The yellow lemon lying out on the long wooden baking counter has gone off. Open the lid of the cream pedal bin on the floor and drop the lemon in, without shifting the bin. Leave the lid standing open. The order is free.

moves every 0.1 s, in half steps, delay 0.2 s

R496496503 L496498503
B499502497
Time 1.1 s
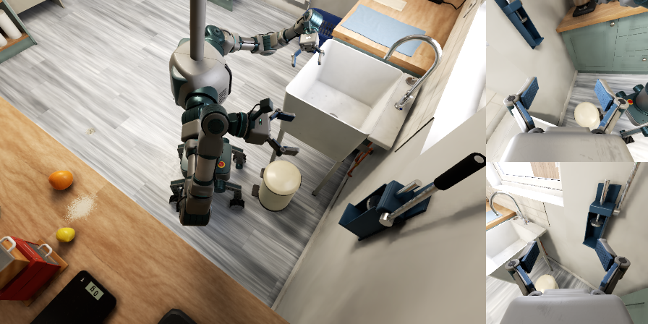C561 R540636345597524502502503400096e471692310 L573680464485530406411537526096e540722551

B495506489
L498496504 B490511477
R494494508 B486517465
B482523455
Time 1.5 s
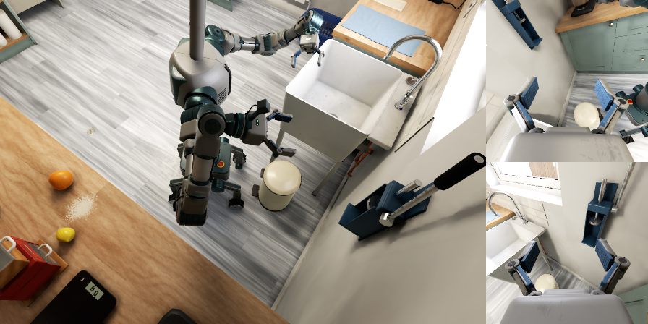C561 R535636344597524499498503400096e463692312 L572680462481530407412537530096e542722550

B478529445
B475533437
B472536430
B471538425
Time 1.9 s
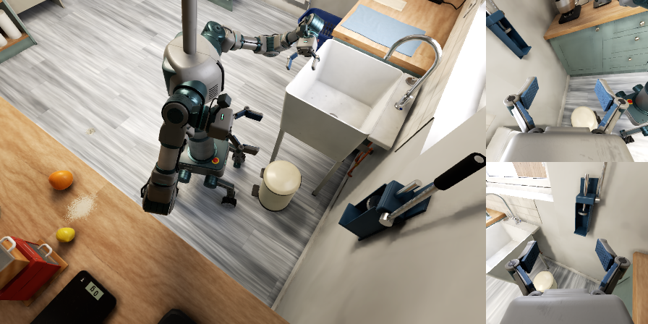C561 R508636346596524484483503402096e432691325 L563680456467530411418537543096e547722548

B470540422
B469541421
B469541421
B471539423
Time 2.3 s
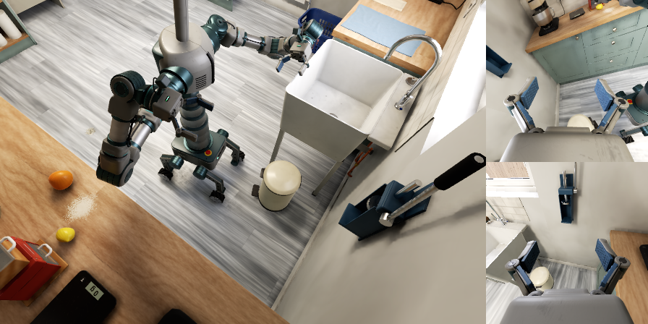C561 R471636355590524463461503408096e392692352 L549680450447530421430537561096e555722543

B472537428
B474534434
B476531440
B480526449
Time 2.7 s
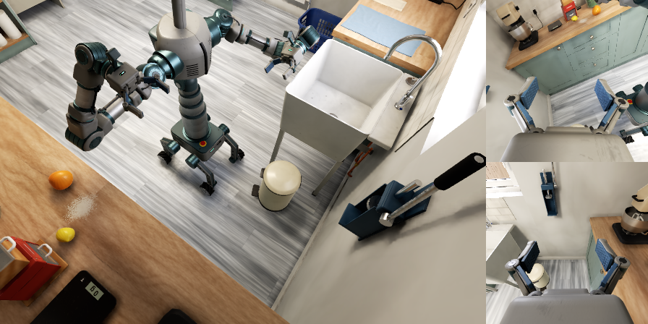C561 R438636372579524444442503419096e361692385 L536680447431530434444537574096e561722536

B484520459
B488515470
B492509482
B497504493
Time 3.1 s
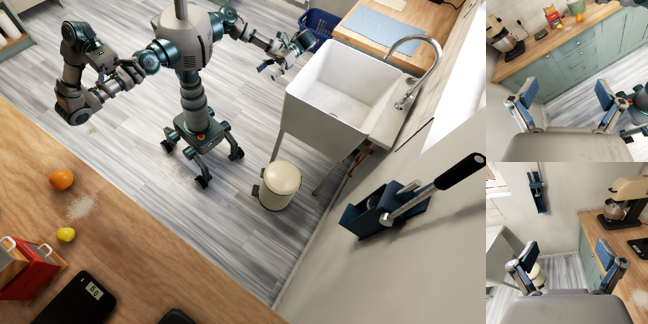C561 R421635385572524434432503427096e346693407 L527680447423530443454537581096e564722532

hold
hold
hold
hold
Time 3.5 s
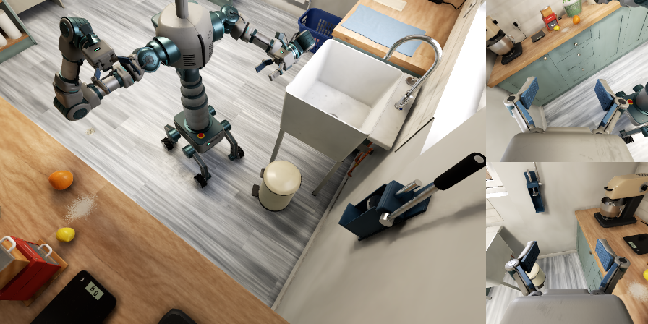C561 R419636385571524433431503428096e345692410 L527680447423530444455537581096e564722531

hold
hold
hold
hold
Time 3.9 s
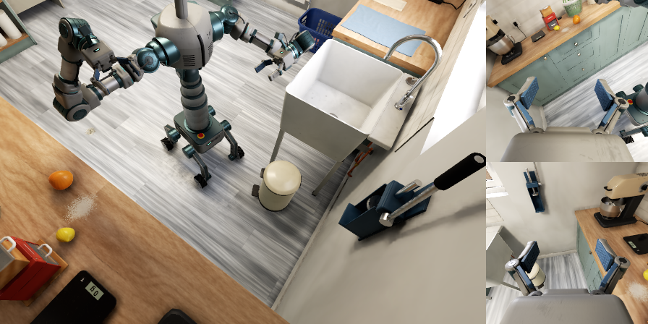C561 R419636385571524433431503428096e345692409 L526680447423530444455537581096e564722531

R497500501500502500500 L498502504500498500500
R486516478504510502500 L495530506504492500500
R476534453507518503500 L489564508508484502500
R468548438509524504500 L490586506512480503500
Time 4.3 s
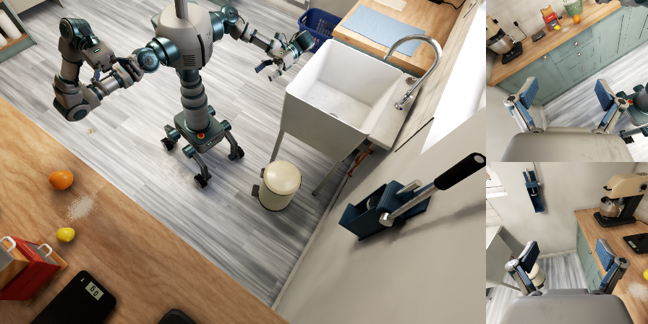C561 R418637383569525432429503430096e346694409 L526683447424531442453536581096e564723533

R464554432511528505500 L490594506514478502500
R459558429511530505500 L492598507514476502500
R455558432511530505500 L492598507514476502500
R453558433511530505500 L490598506514476502500
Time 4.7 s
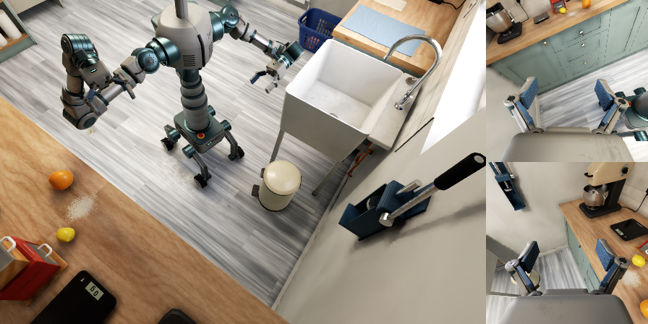C561 R410649368554532422417506444096e350705406 L524703448434536434440527575096e561733546

R450558434511530505500 L491598505515474501500
R446560436511530505500 L491598505515474501500
R445560440513532506500 L489598504514476502500
R443558444512530508500 L489598504514476502500
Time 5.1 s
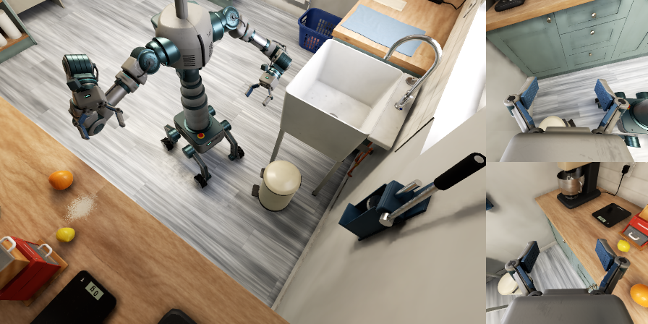C561 R400662354537541416407507463096e353715407 L521725448446543427426518565096e557740558

R440558444510530507500 L489598504516474503500e467536526
R437560447511530505500 L489600504517474502500e463540522
R436560449511530505500e480516524 L488598503515474501500
R433558450511530505500e475510524 L488598501514474502500
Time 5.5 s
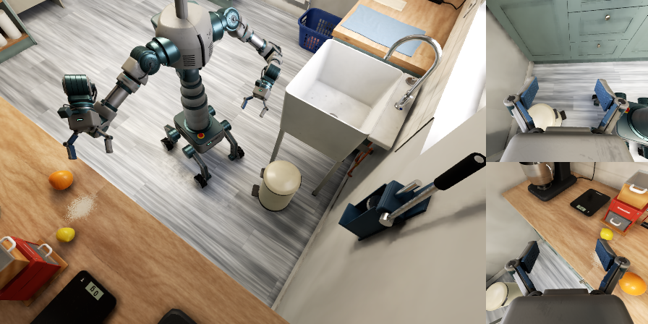C561 R388676341517549415401506484096e354721410 L519747449459550424415510552096e550748564

R430556453509528504500e485512517 L488596501514474502500
R431554458508526506500 L488594501515474501500
R436552462508526506500 L488590501515476501500
R441544469509522504500e482496514 L490576502513480502500
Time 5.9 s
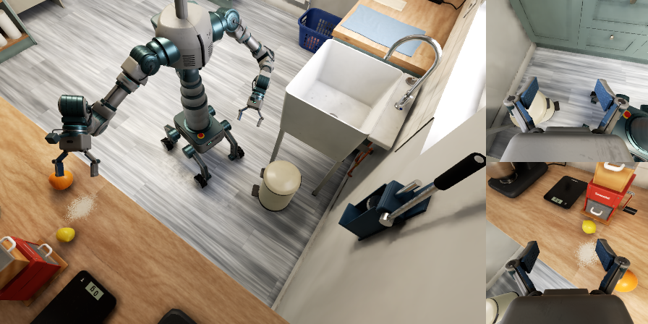C561 R373689330498556417400503504096e350724414 L516768449473558423407503536096e541757567

R451536476507518503500e480490515 L492564503511482501500
R472518489e487492509 L495534502506490501500
R490502497499504502500e496498503
L501498503
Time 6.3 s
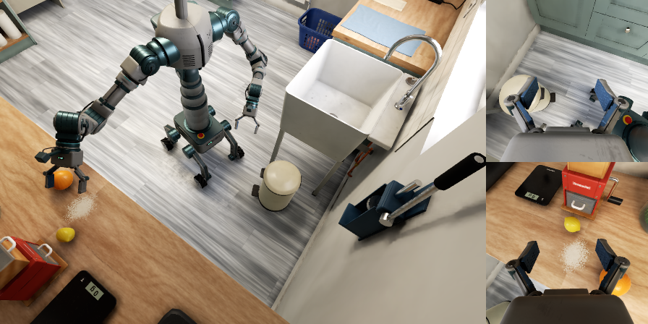C561 R363697324487560421401501516096e347723416 L514782448481564425403500524096e532762567

hold
R500496504
hold
R500494504 L501496503
R501492507 L501494503
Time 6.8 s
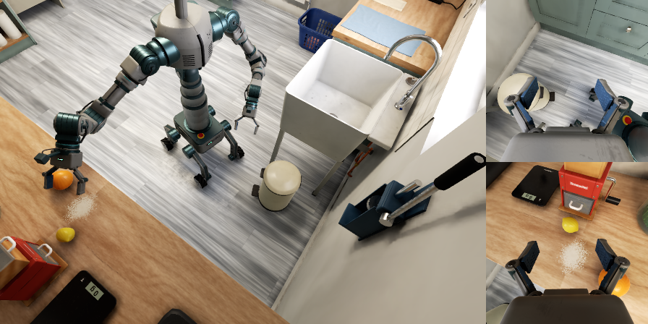C561 R363697324487560421401500517096e347723416 L514782448481564425403500524096e532762567

L501494503
hold
hold
R493518479
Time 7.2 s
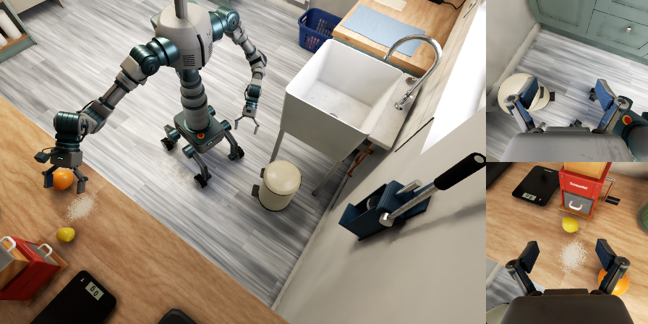C561 R363697325487560421401500517096e347723416 L514781449481564425403500525096e533762567

R485542453500502500500
R480556439
R479558437500500500500
R482550445
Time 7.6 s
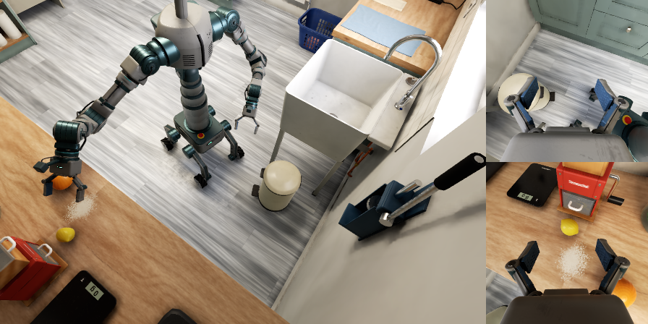C561 R361705316486560421402500518096e348724416 L514781449481564425403500524096e533762567

R486540455
R492522476
R496504494
hold
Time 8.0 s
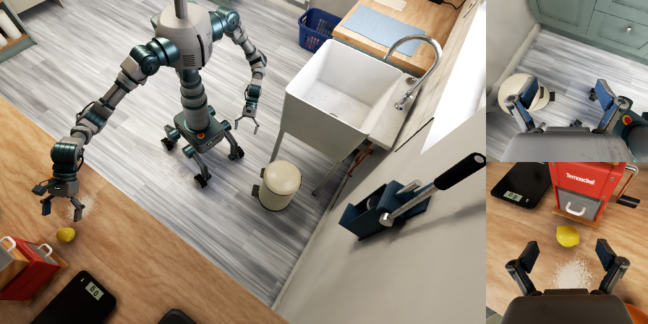C561 R358714306486561422402500517096e348723415 L514781448481564425403500525096e533762567

R500494504500500500500
hold
R500500500
R498518486
R497538474
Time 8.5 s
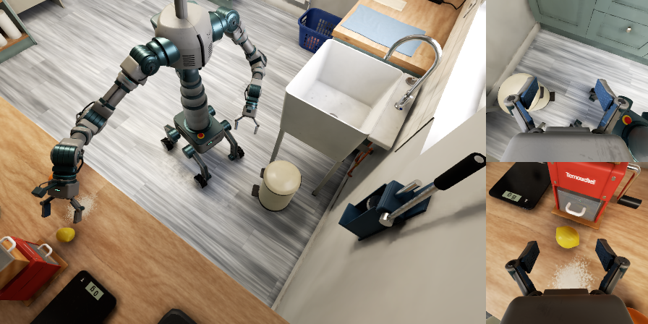C561 R358715306486561422401500517096e349723415 L514781449481564425403500525096e533762567

R496548467
R495550469
R494542475
R495532482
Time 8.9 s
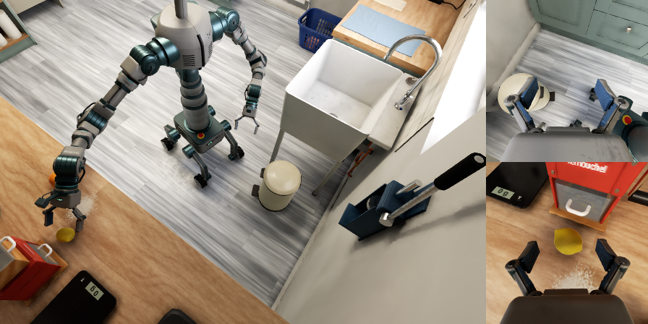C561 R357724299486561422402500517096e350723414 L514781449481564425403500524096e533762567

R498516490
hold
hold
R500494504500500500460
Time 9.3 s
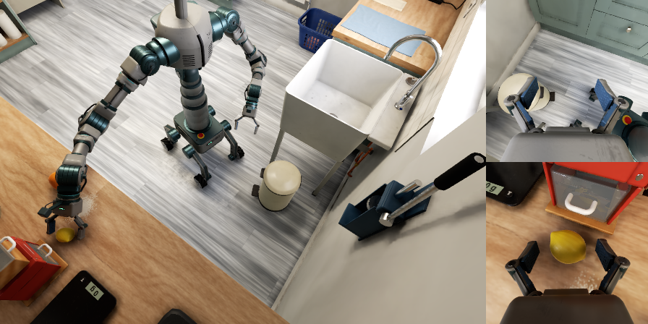C561 R356730295486561422402500517096e351724413 L514781448481564425403500525096e533762567

R500496504500500500460
R501496503500500500460
R501496503500500500460
R500494504498500499460
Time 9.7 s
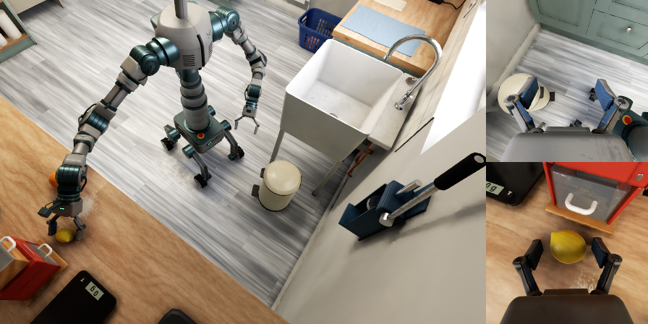C561 R356730296486561422402500517067e351724413 L514781449481564425403500525096e533762567

R500496504498500499490
R499496502500500500490
R499496502500500500490
R500496504500500500490
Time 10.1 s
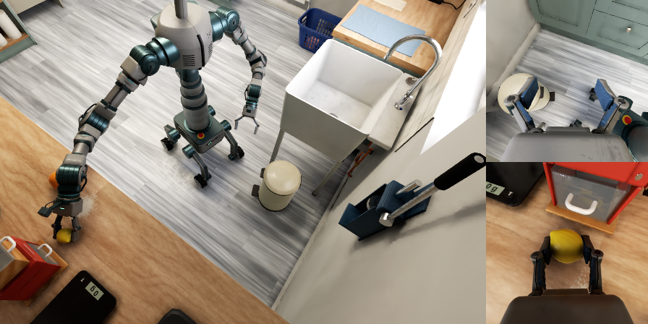C561 R356729296486560421402500517049e351724413 L514781449481564425403500525096e533762567

hold
hold
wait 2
R509466513 L499506502500498500460
R523438527500496500500 L500514500500498500460
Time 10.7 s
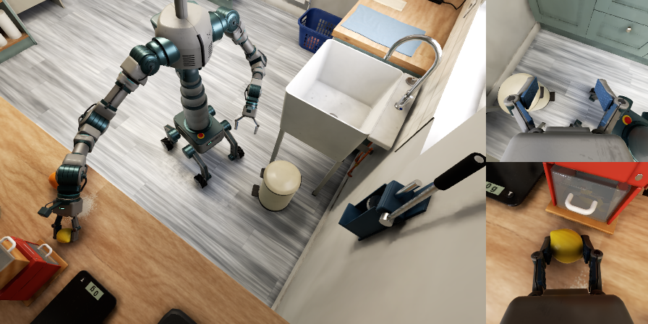C561 R356729296486560422402500517049e351724413 L514781449481564425403500525096e533762567

R543434539502484501500 L499520502497500501460
R561448547502472501500 L497524501497500501460
R577466553500466500500 L497528501500500500460
R587482555501464498500e504526511 L496526498500500500460
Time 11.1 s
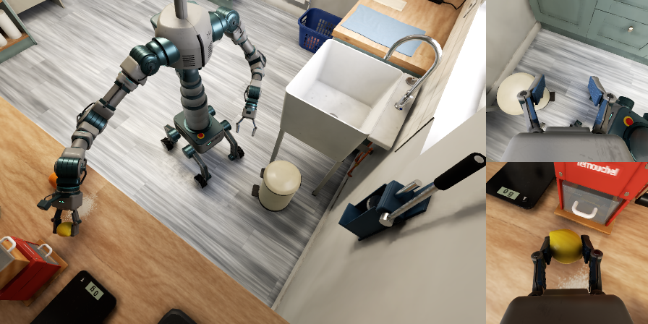C561 R363719301492561421400500510049e349723414 L514785448481563425403500524056e531763568

R595494557503466499500 L496530498500500500470
R597502556502468501500 L496530498
R596510553502470501500 L496530500497498501500
R595516552503472499500 L496530500
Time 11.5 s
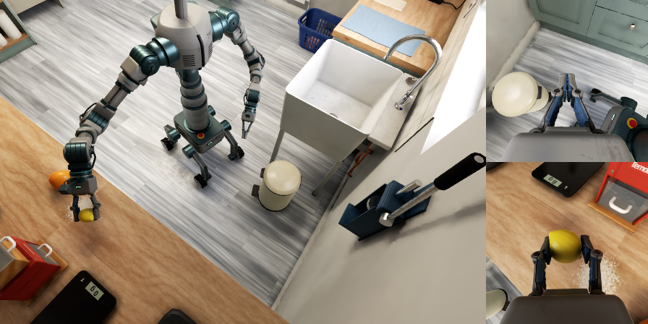C561 R381717312511561422401499486048e349728417 L513792447481563425403500524000e529764568

R595522551501474498500 L495530497
R598526550501474498500 L495530497
R595530548503474499500 L494530499
R593530547502476501500 L494530499498500499500
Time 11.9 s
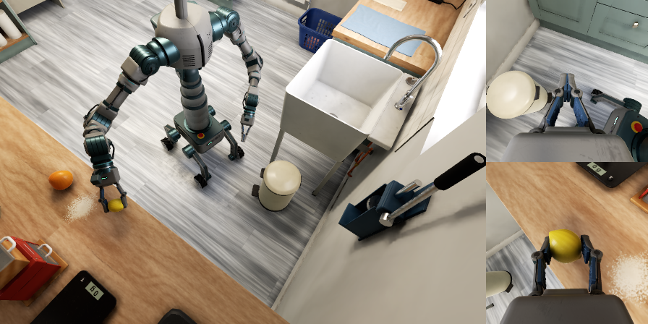C561 R402721323526562426406499467048e351732419 L512799447482562424403500523000e526766568

R593534547500476500500 L494530499
R594536545501476498500 L492530498
R592538544501476498500e525524499 L492530498
R591540542501476498500 L492530498497498501500
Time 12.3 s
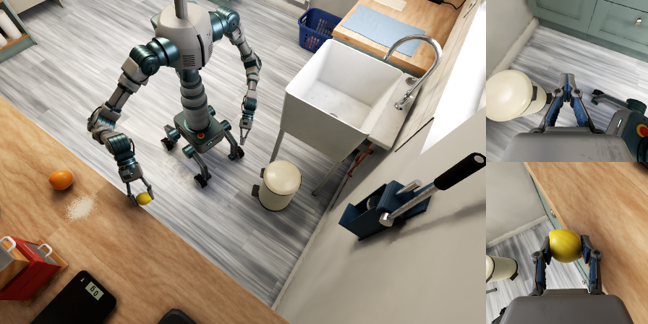C561 R422729332537563432413499451048e354736419 L511806446482562424403500523000e524767567

R590542539501478498500 L492528498
R590546539500478500500 L492526498
R589548536500476500500 L492524498
R588550534501476498500 L491524500
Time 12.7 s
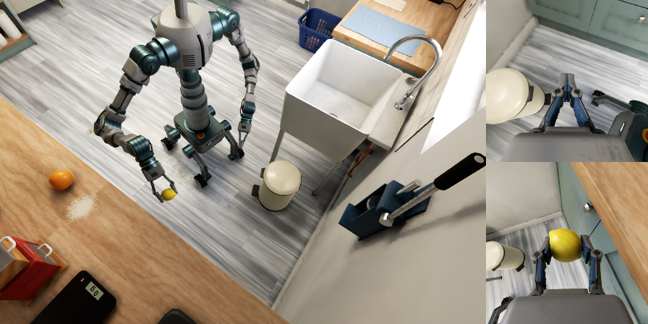C561 R441739340548563439422499438048e360740418 L509813445482561423403500522000e521769566

R586552533501476498500 L493522501
R585554530500476500500 L493522501
R583556527500478500500 L492520498
R575554523501478498500 L492518498
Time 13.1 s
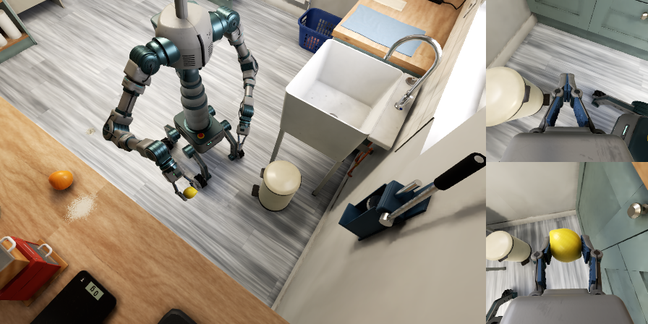C561 R460751346558564449434500425048e369746417 L507819445482561423403500522000e519770565

R565548518501480498500 L494514499497500501500
R552540512500482500500 L495514502
R530522508 L497506501
R509504504 L497500501
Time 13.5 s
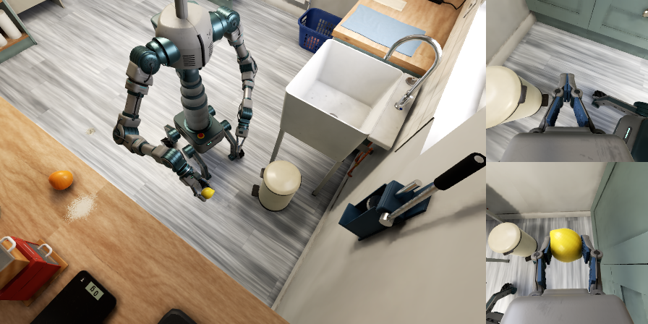C561 R475763350565564458446500416048e377749416 L506823444482560422403500522000e518770564

hold
hold
hold
hold
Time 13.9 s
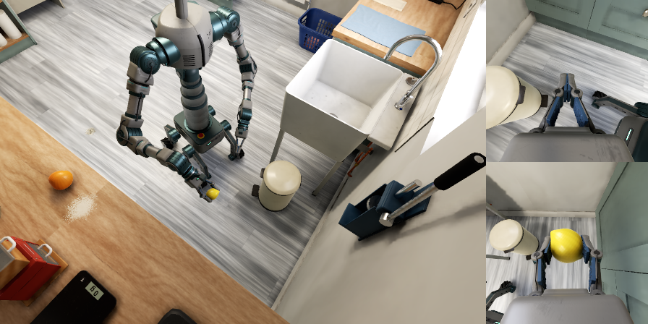C561 R477765350566564460448500415048e378750416 L505824444482560422403500522000e517770564

hold
R500496500
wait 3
B500499502
B502495509
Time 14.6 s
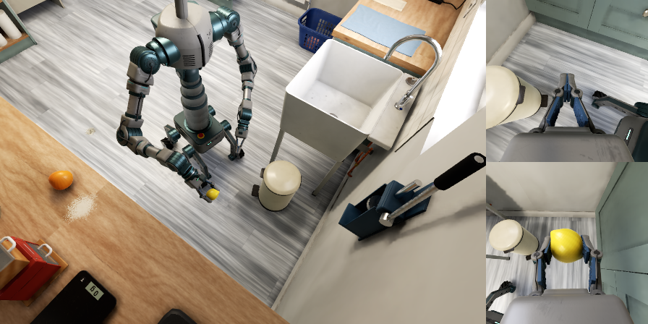C561 R477765350566564460448500415048e378750416 L505824444482560422403500522000e517770564

B504489519
B506482529
B508476538
B511471547
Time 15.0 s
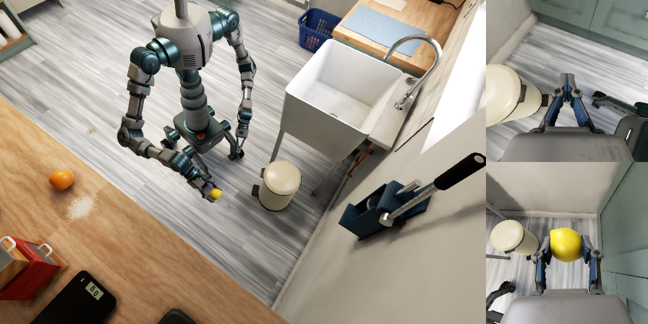C561 R483765349567564462451500413048e382750409 L507824444485560421402500519000e513770564

B513467555
B514463563
B516459569
B518456573
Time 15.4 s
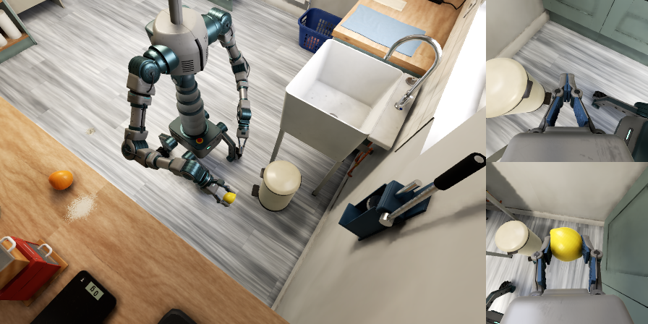C561 R502765345572564473465500406048e394750388 L512824443497560420400500504000e499770562

B518455577
B519453580
B520452582
B520452581
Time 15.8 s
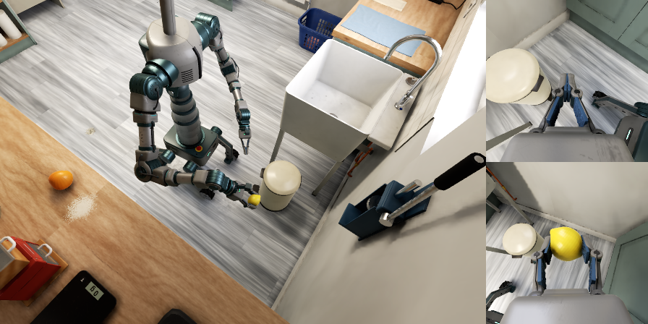C561 R532765345576564490487500401048e418750363 L520824442515560421402500481000e481770556

B519452581
B518454577
B518457574
B517459570
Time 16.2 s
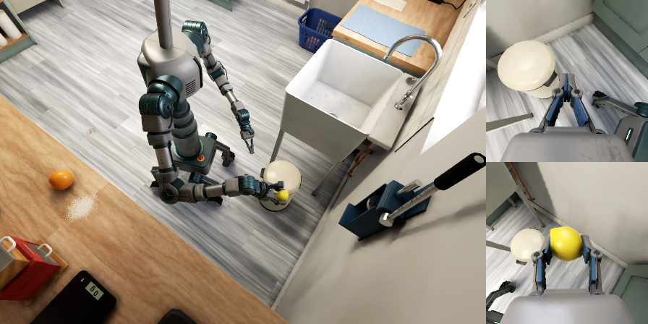C561 R563765352576564508511500401048e448750343 L528824444533560427409500459000e463770545

B515462564
B513466556
B511471548
B508477539
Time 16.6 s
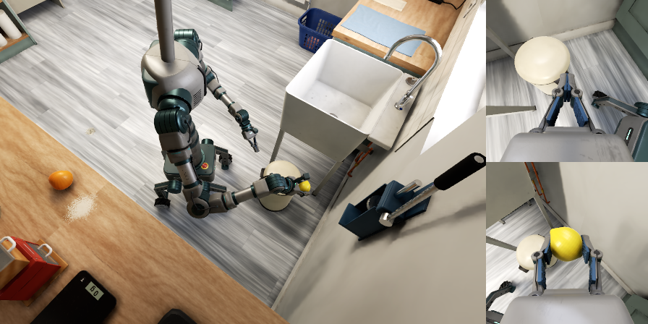C561 R588765364573564523530500405048e475750332 L535824447547560435419500441000e452770534

B506483529
B504489519
B502494510
hold
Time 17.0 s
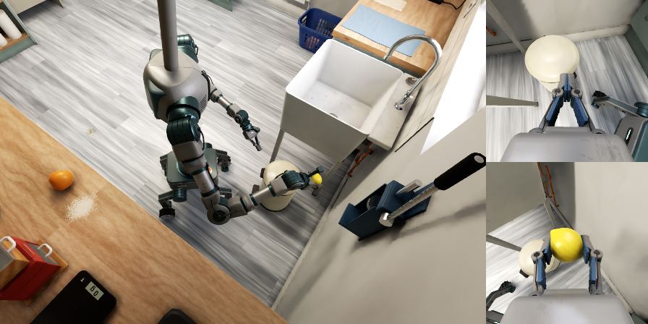C561 R600765372570564531540500409048e489750329 L538824449554560441426500433000e447770528

hold
hold
hold
hold
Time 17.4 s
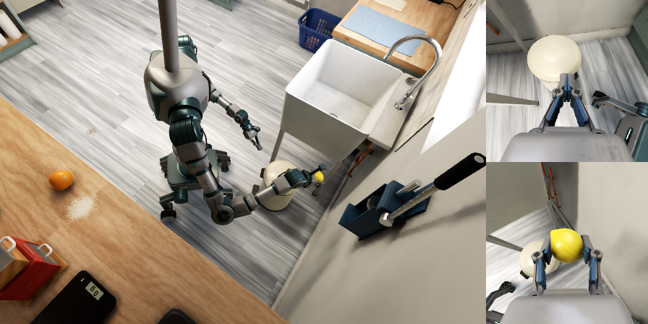C561 R601765374570564532541500409048e490750329 L538824450554560441427500432000e446770527

R498502499 L498502499e499508493
R497516501e503510495 L496516500e494522488
R497532501e504522491 L496530500e490538484
R497542501499500502500e504534491 L497542501499500502500e490548484
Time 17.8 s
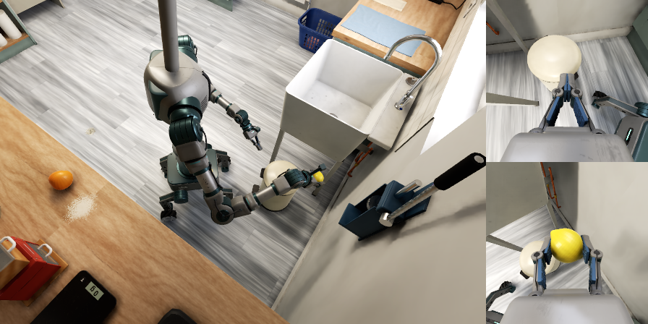C561 R601766373570564532541500409048e490751328 L538825449554560441427500432000e445772526

R497552501e503542493 L497552501e494552484
R497548501e503542495 L497550501e494550488
R497544501e503542495 L497544501e496548489
R497538501e504540495 L497540501e495546491
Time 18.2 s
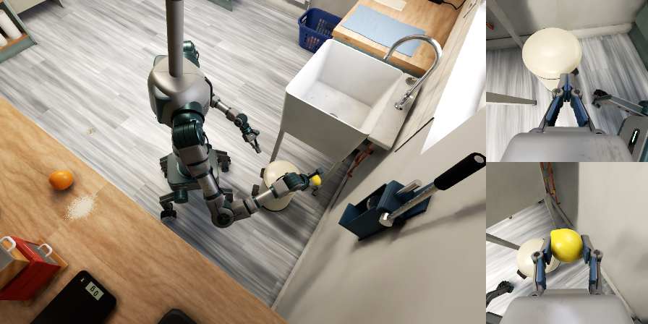C561 R600777373569565532541500409048e490759326 L537836449553561441427499432000e443783523

R497538501e504540495 L497540501e497546492
R497536501e506540496 L497536501e497546492
R497538501e506542496 L498538499e497546492
R499536502e506542496 L500538500e498546490
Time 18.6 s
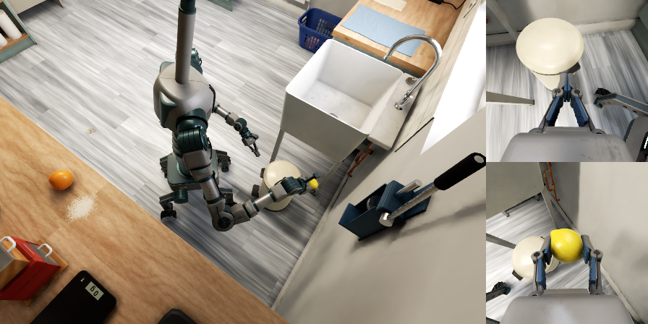C561 R600787373569565532541500409048e490768325 L537845449554561441427499432000e442793521

R499532502e506540496 L502534501e499546493
R499532502e506542496 L499536502e497546492
R499528502e506540496 L501532503e498546490
R499516502501500498500e508536493 L504520502501500498500e496544489
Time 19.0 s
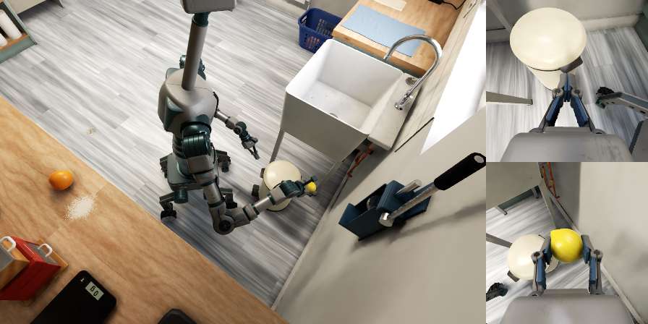C561 R600795373569565532541500409048e491777324 L537854449554560441427499432000e441802520

R499500502e506520496 L506504501e498528490
hold
L500494500499500497500
L496500500
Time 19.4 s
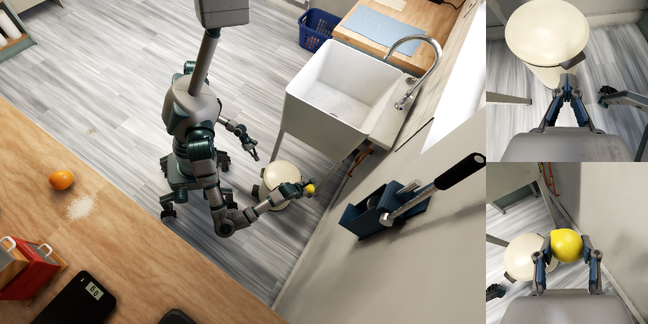C561 R601798374570564532541500409048e492781322 L539857450554560441427499432000e440808518

hold
hold
L490532489
L484566474
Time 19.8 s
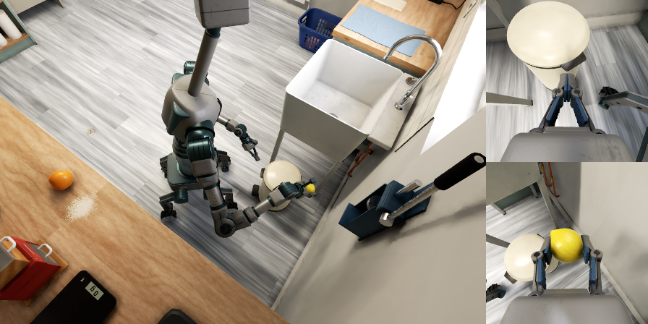C561 R601798374570564532541500409048e492781323 L538857449554560441427500432000e440808518

L488582465500502500500
L498584463
L511572468500502500500
L523554471
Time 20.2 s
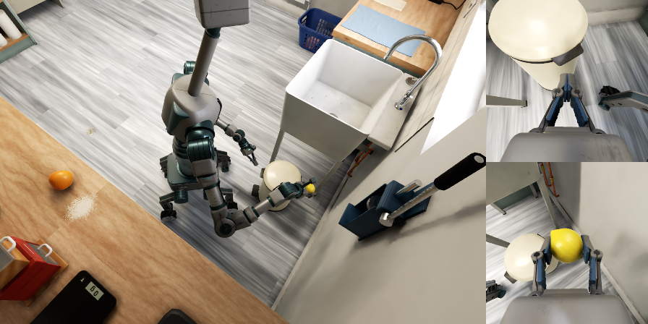C561 R600798374570564532541500409048e492781323 L536871444554560441426500433000e445810513

L532526480502504501500
L532502484
L526480493
L515468496499502502500
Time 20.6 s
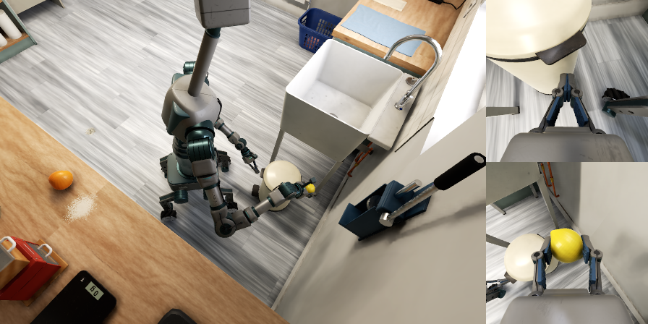C561 R601798374570564532541500409048e492781323 L542881438553560440425500434000e456810510

L505460498500502500500
L503456499
L504446497
L509436495498498499500
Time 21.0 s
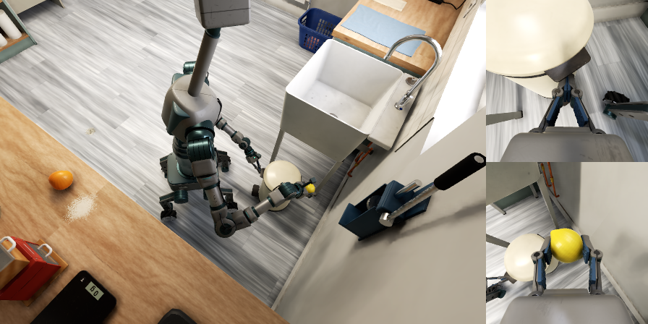C561 R601798374570564532541500409048e492781323 L545875437552560439424500435000e454810509

L519422493
L529408492497498496500
L539404492497496496500
L545404489
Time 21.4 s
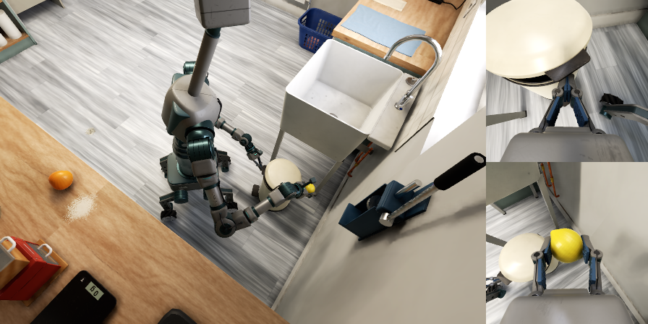C561 R601798374570564532541500409048e492781323 L548861436552560440425500434000e452810508

L553404488498498499500
L557408488499498497500
L562412486497496496500
L565418485
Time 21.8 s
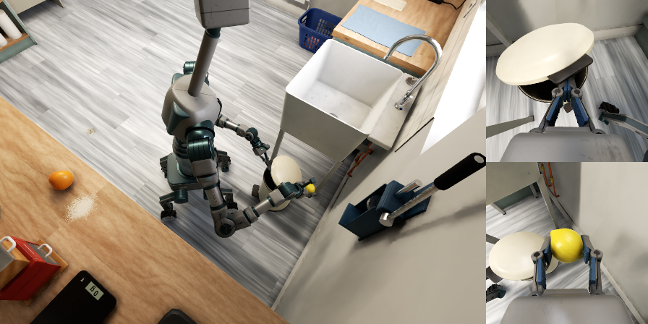C561 R601798374570564532541500409048e492781323 L558842434554559440426500433000e459810503

L571424486498498499500
L577430484498498499500
L584438483497496496500
L587446482
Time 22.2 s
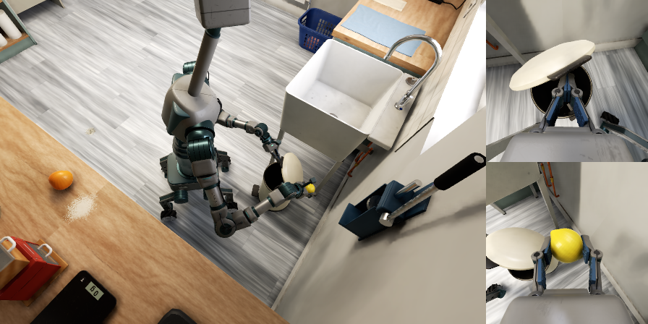C561 R601798374570564532541500409048e492781323 L573826431556558440427500431000e474807498

L588454483499498497500
L587464485499496497500
L580474486
L569482487498498499500
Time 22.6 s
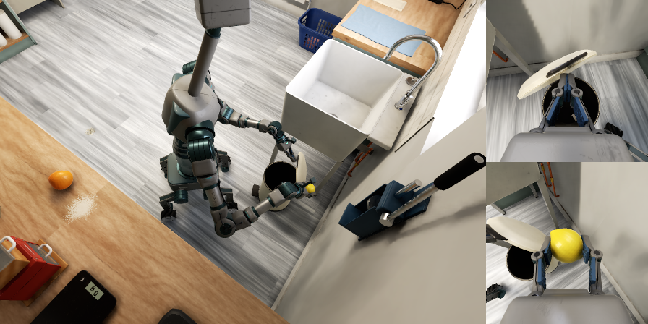C561 R601798374570564532541500409048e492781323 L592816426558556441428500430000e492799492

L555488491496498498500e555458497
L538494494499498497500e541468502
R497494501 L520496501
L504498502
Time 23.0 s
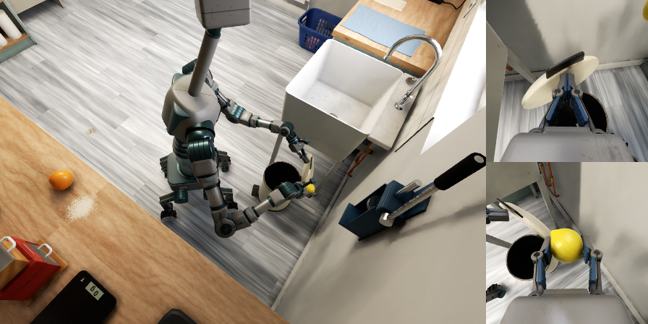C561 R601798374570564532541500409048e492781323 L606813423559555441429499429000e503791490

hold
hold
hold
hold
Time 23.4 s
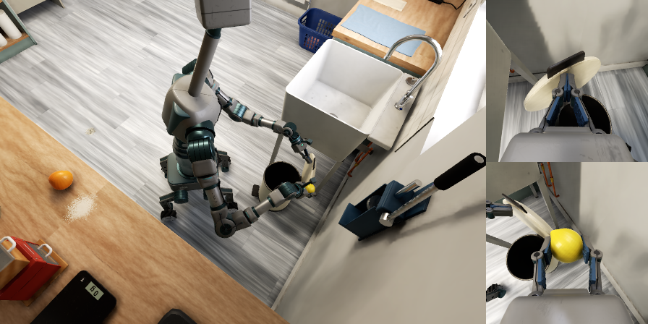C561 R601798373570564532541500409048e492781322 L608813423560555441430500429000e504790490

R486518524500496500500 L478490514
R472540549500494500500 L458482526
R464556565498494499500 L445478536501500503500
R462562568497492501500 L440478537503500504540
R465568568499492502500 L436480540503500504540
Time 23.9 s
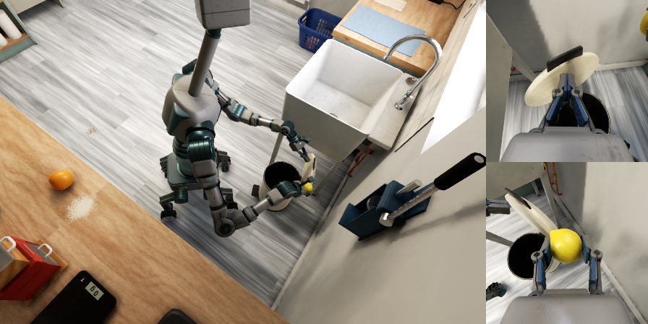C561 R597805380569564534544500410048e489786326 L603811427560555442430500429000e498795495

R466570566499492502500 L434478539503500504540
R468572567499490502500 L435478538503502504540
R470572566499490502500 L438480537503502504540
R472574562499490502500 L442480537503500504540
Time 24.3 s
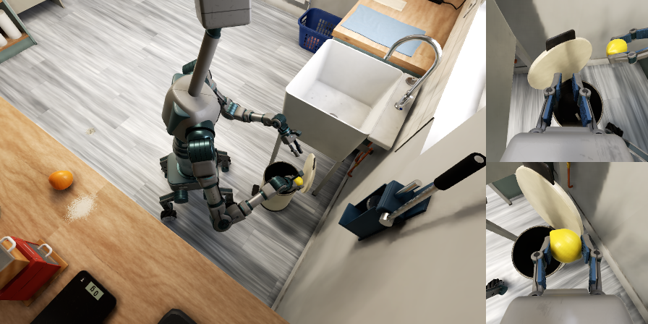C561 R590820394566565537549500413048e486794334 L589807435559558443430500428039e489800503

R476574559499490502500 L446482534503500504530
R478578558499490502500 L452484530503502504500
R483580558497490501500 L462486524503502504500e481506515
R486582556496490503500 L476490513
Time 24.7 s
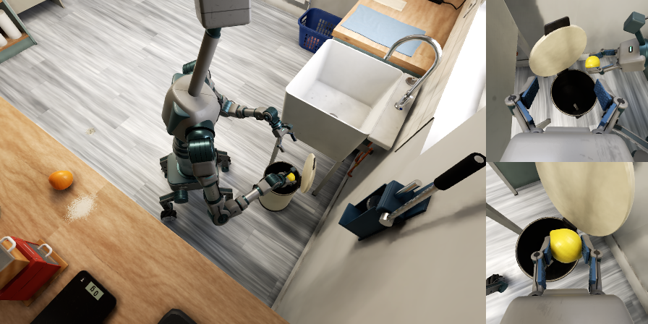C561 R585838408562567541556500417048e484800343 L577803443557560444430500428096e482803510

R490584553498490504500 L491496505
R494586548499490502500
R499586544497488501500
R502582537496488503500
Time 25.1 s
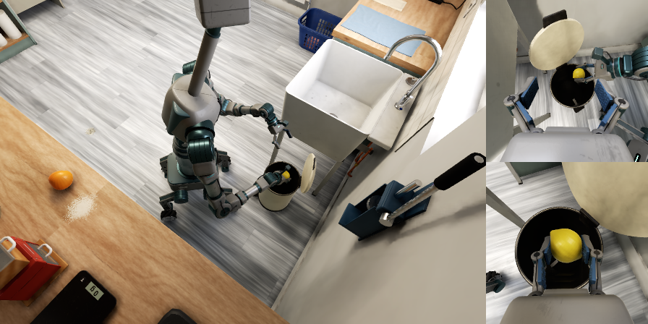C561 R583857420557568545562500421048e487803353 L573802445556561445430500429096e480804511

R508574530498490504500
R510560520499492502500
R509544513499494502500
R506524505
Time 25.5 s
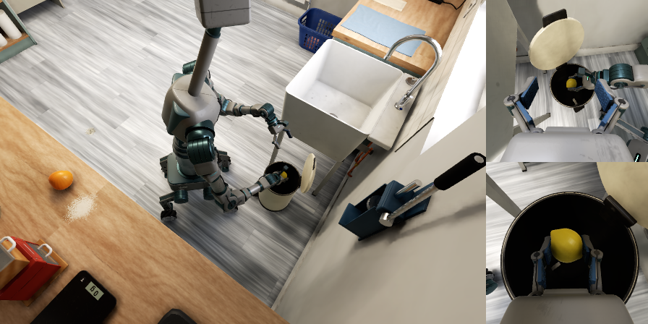C561 R584875428552570549568500427048e496803362 L573802445556562445430500429096e481804511

hold
R498496499
R498494499498500499500 L497496501
hold
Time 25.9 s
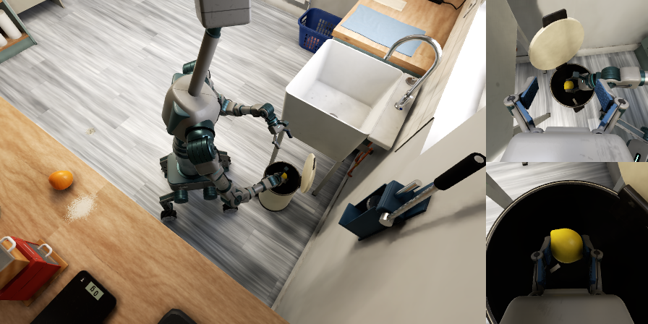C561 R586880429551570549569500428048e499802364 L573802445556562444430500429096e481804511

hold
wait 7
R497496501500500500540
R497496501500500500540
R498496499500500500540
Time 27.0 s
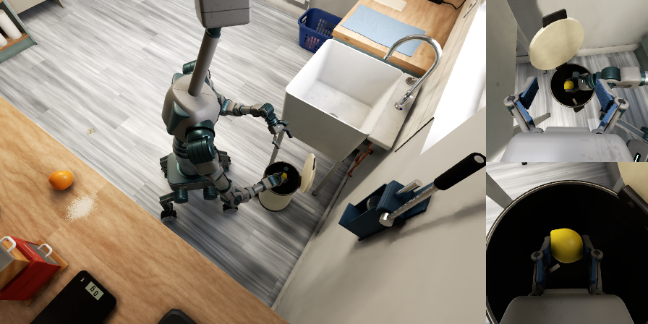C561 R586880429551571549569500428048e499803364 L573802445556561444430500429096e481804511

R498496499500500500533
hold
hold
hold
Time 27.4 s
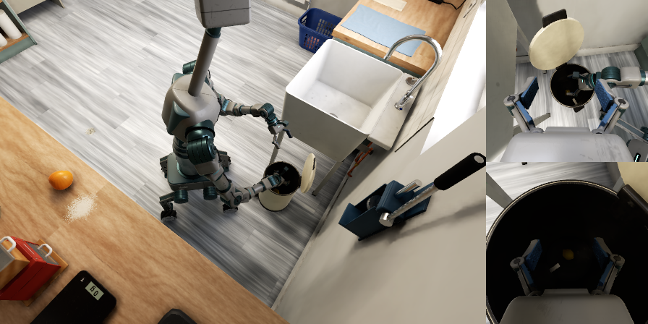C561 R586880428551571549569500428096e499802364 L573802445556561444430500429096e481804511

R489472495e492498480
R478436485503500499500
R469412476504500497500
R459404474504500497500
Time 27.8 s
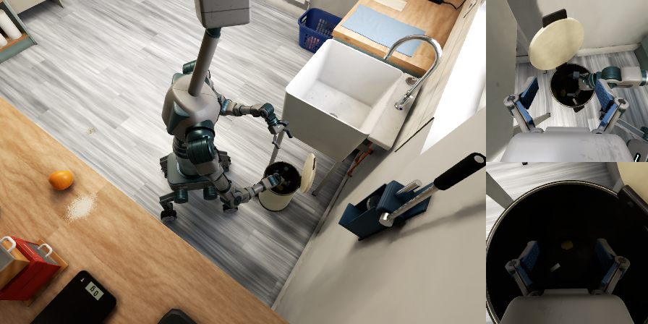C561 R584876428551571549569500428096e495802359 L573802445556561444430500429096e481804511

R454402471504500497500
R451404472504500497500
R449406473504500497500
R445410471504500497500
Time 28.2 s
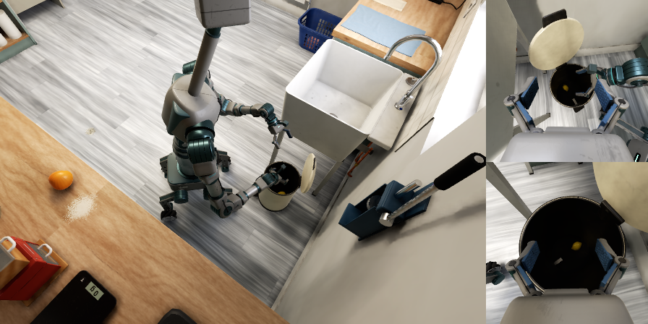C561 R576856421553568550569500428096e483801345 L573802445556561444430500429096e480804511

R448422475504500497500
R455436478504500497500
R469458487
hold
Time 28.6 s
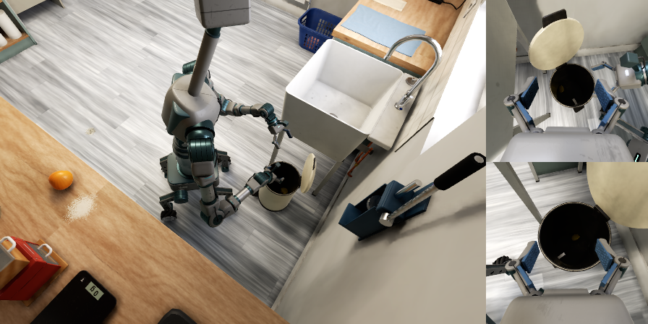C561 R564839416554566552569500428096e473796335 L573802445556561444430500429096e481804511

R497494501
hold
hold
hold
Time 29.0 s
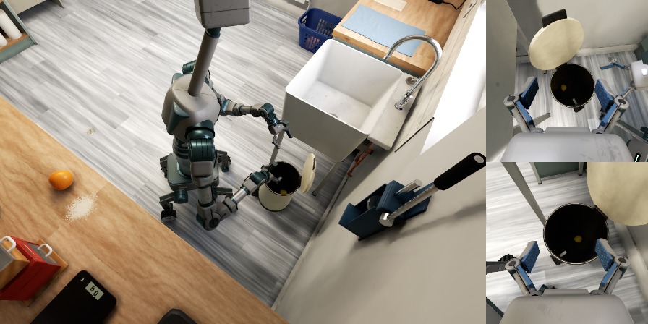C561 R562836415554566552569501428096e472795333 L573802445556562444430500429096e481804511

hold
hold
hold
hold
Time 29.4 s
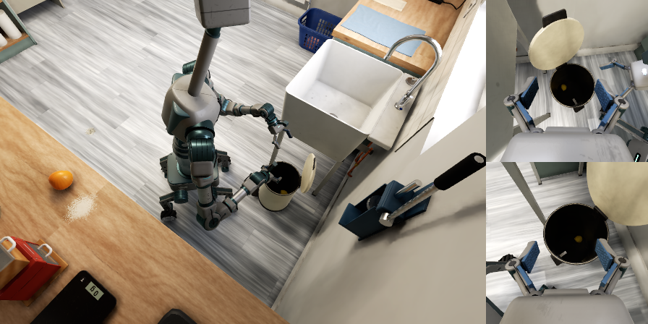C561 R562836415554566552569501428096e472795333 L573802445556562444430500429096e481804511

hold
hold
hold
hold
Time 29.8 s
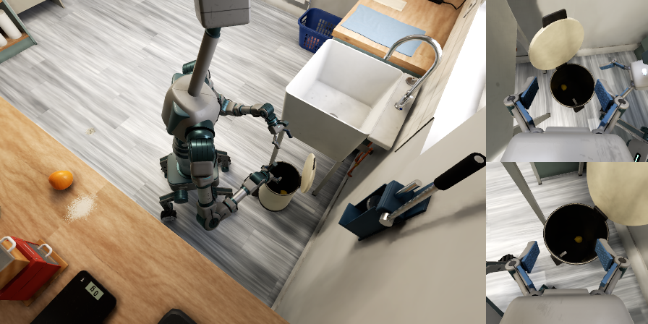C561 R562836415554566552569501428096e472795333 L573802445556562444430500429096e481804511

hold
hold
hold
hold
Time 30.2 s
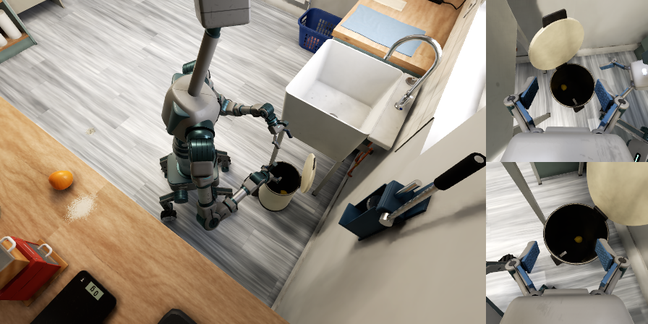C561 R562836415554566552569501428096e472795333 L573802445556562444430500429096e481804511

hold
hold
hold
hold
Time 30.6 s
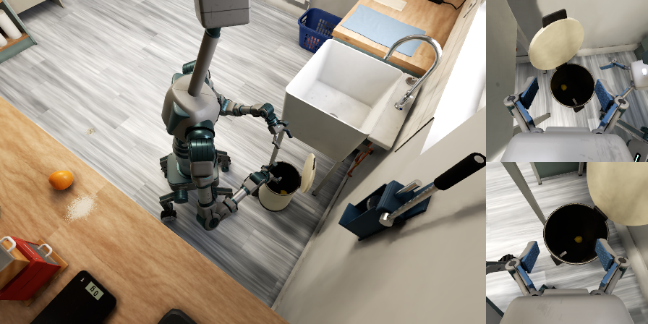C561 R562836415554566552569501428096e472795333 L573802445556562444430500429096e481804511

done
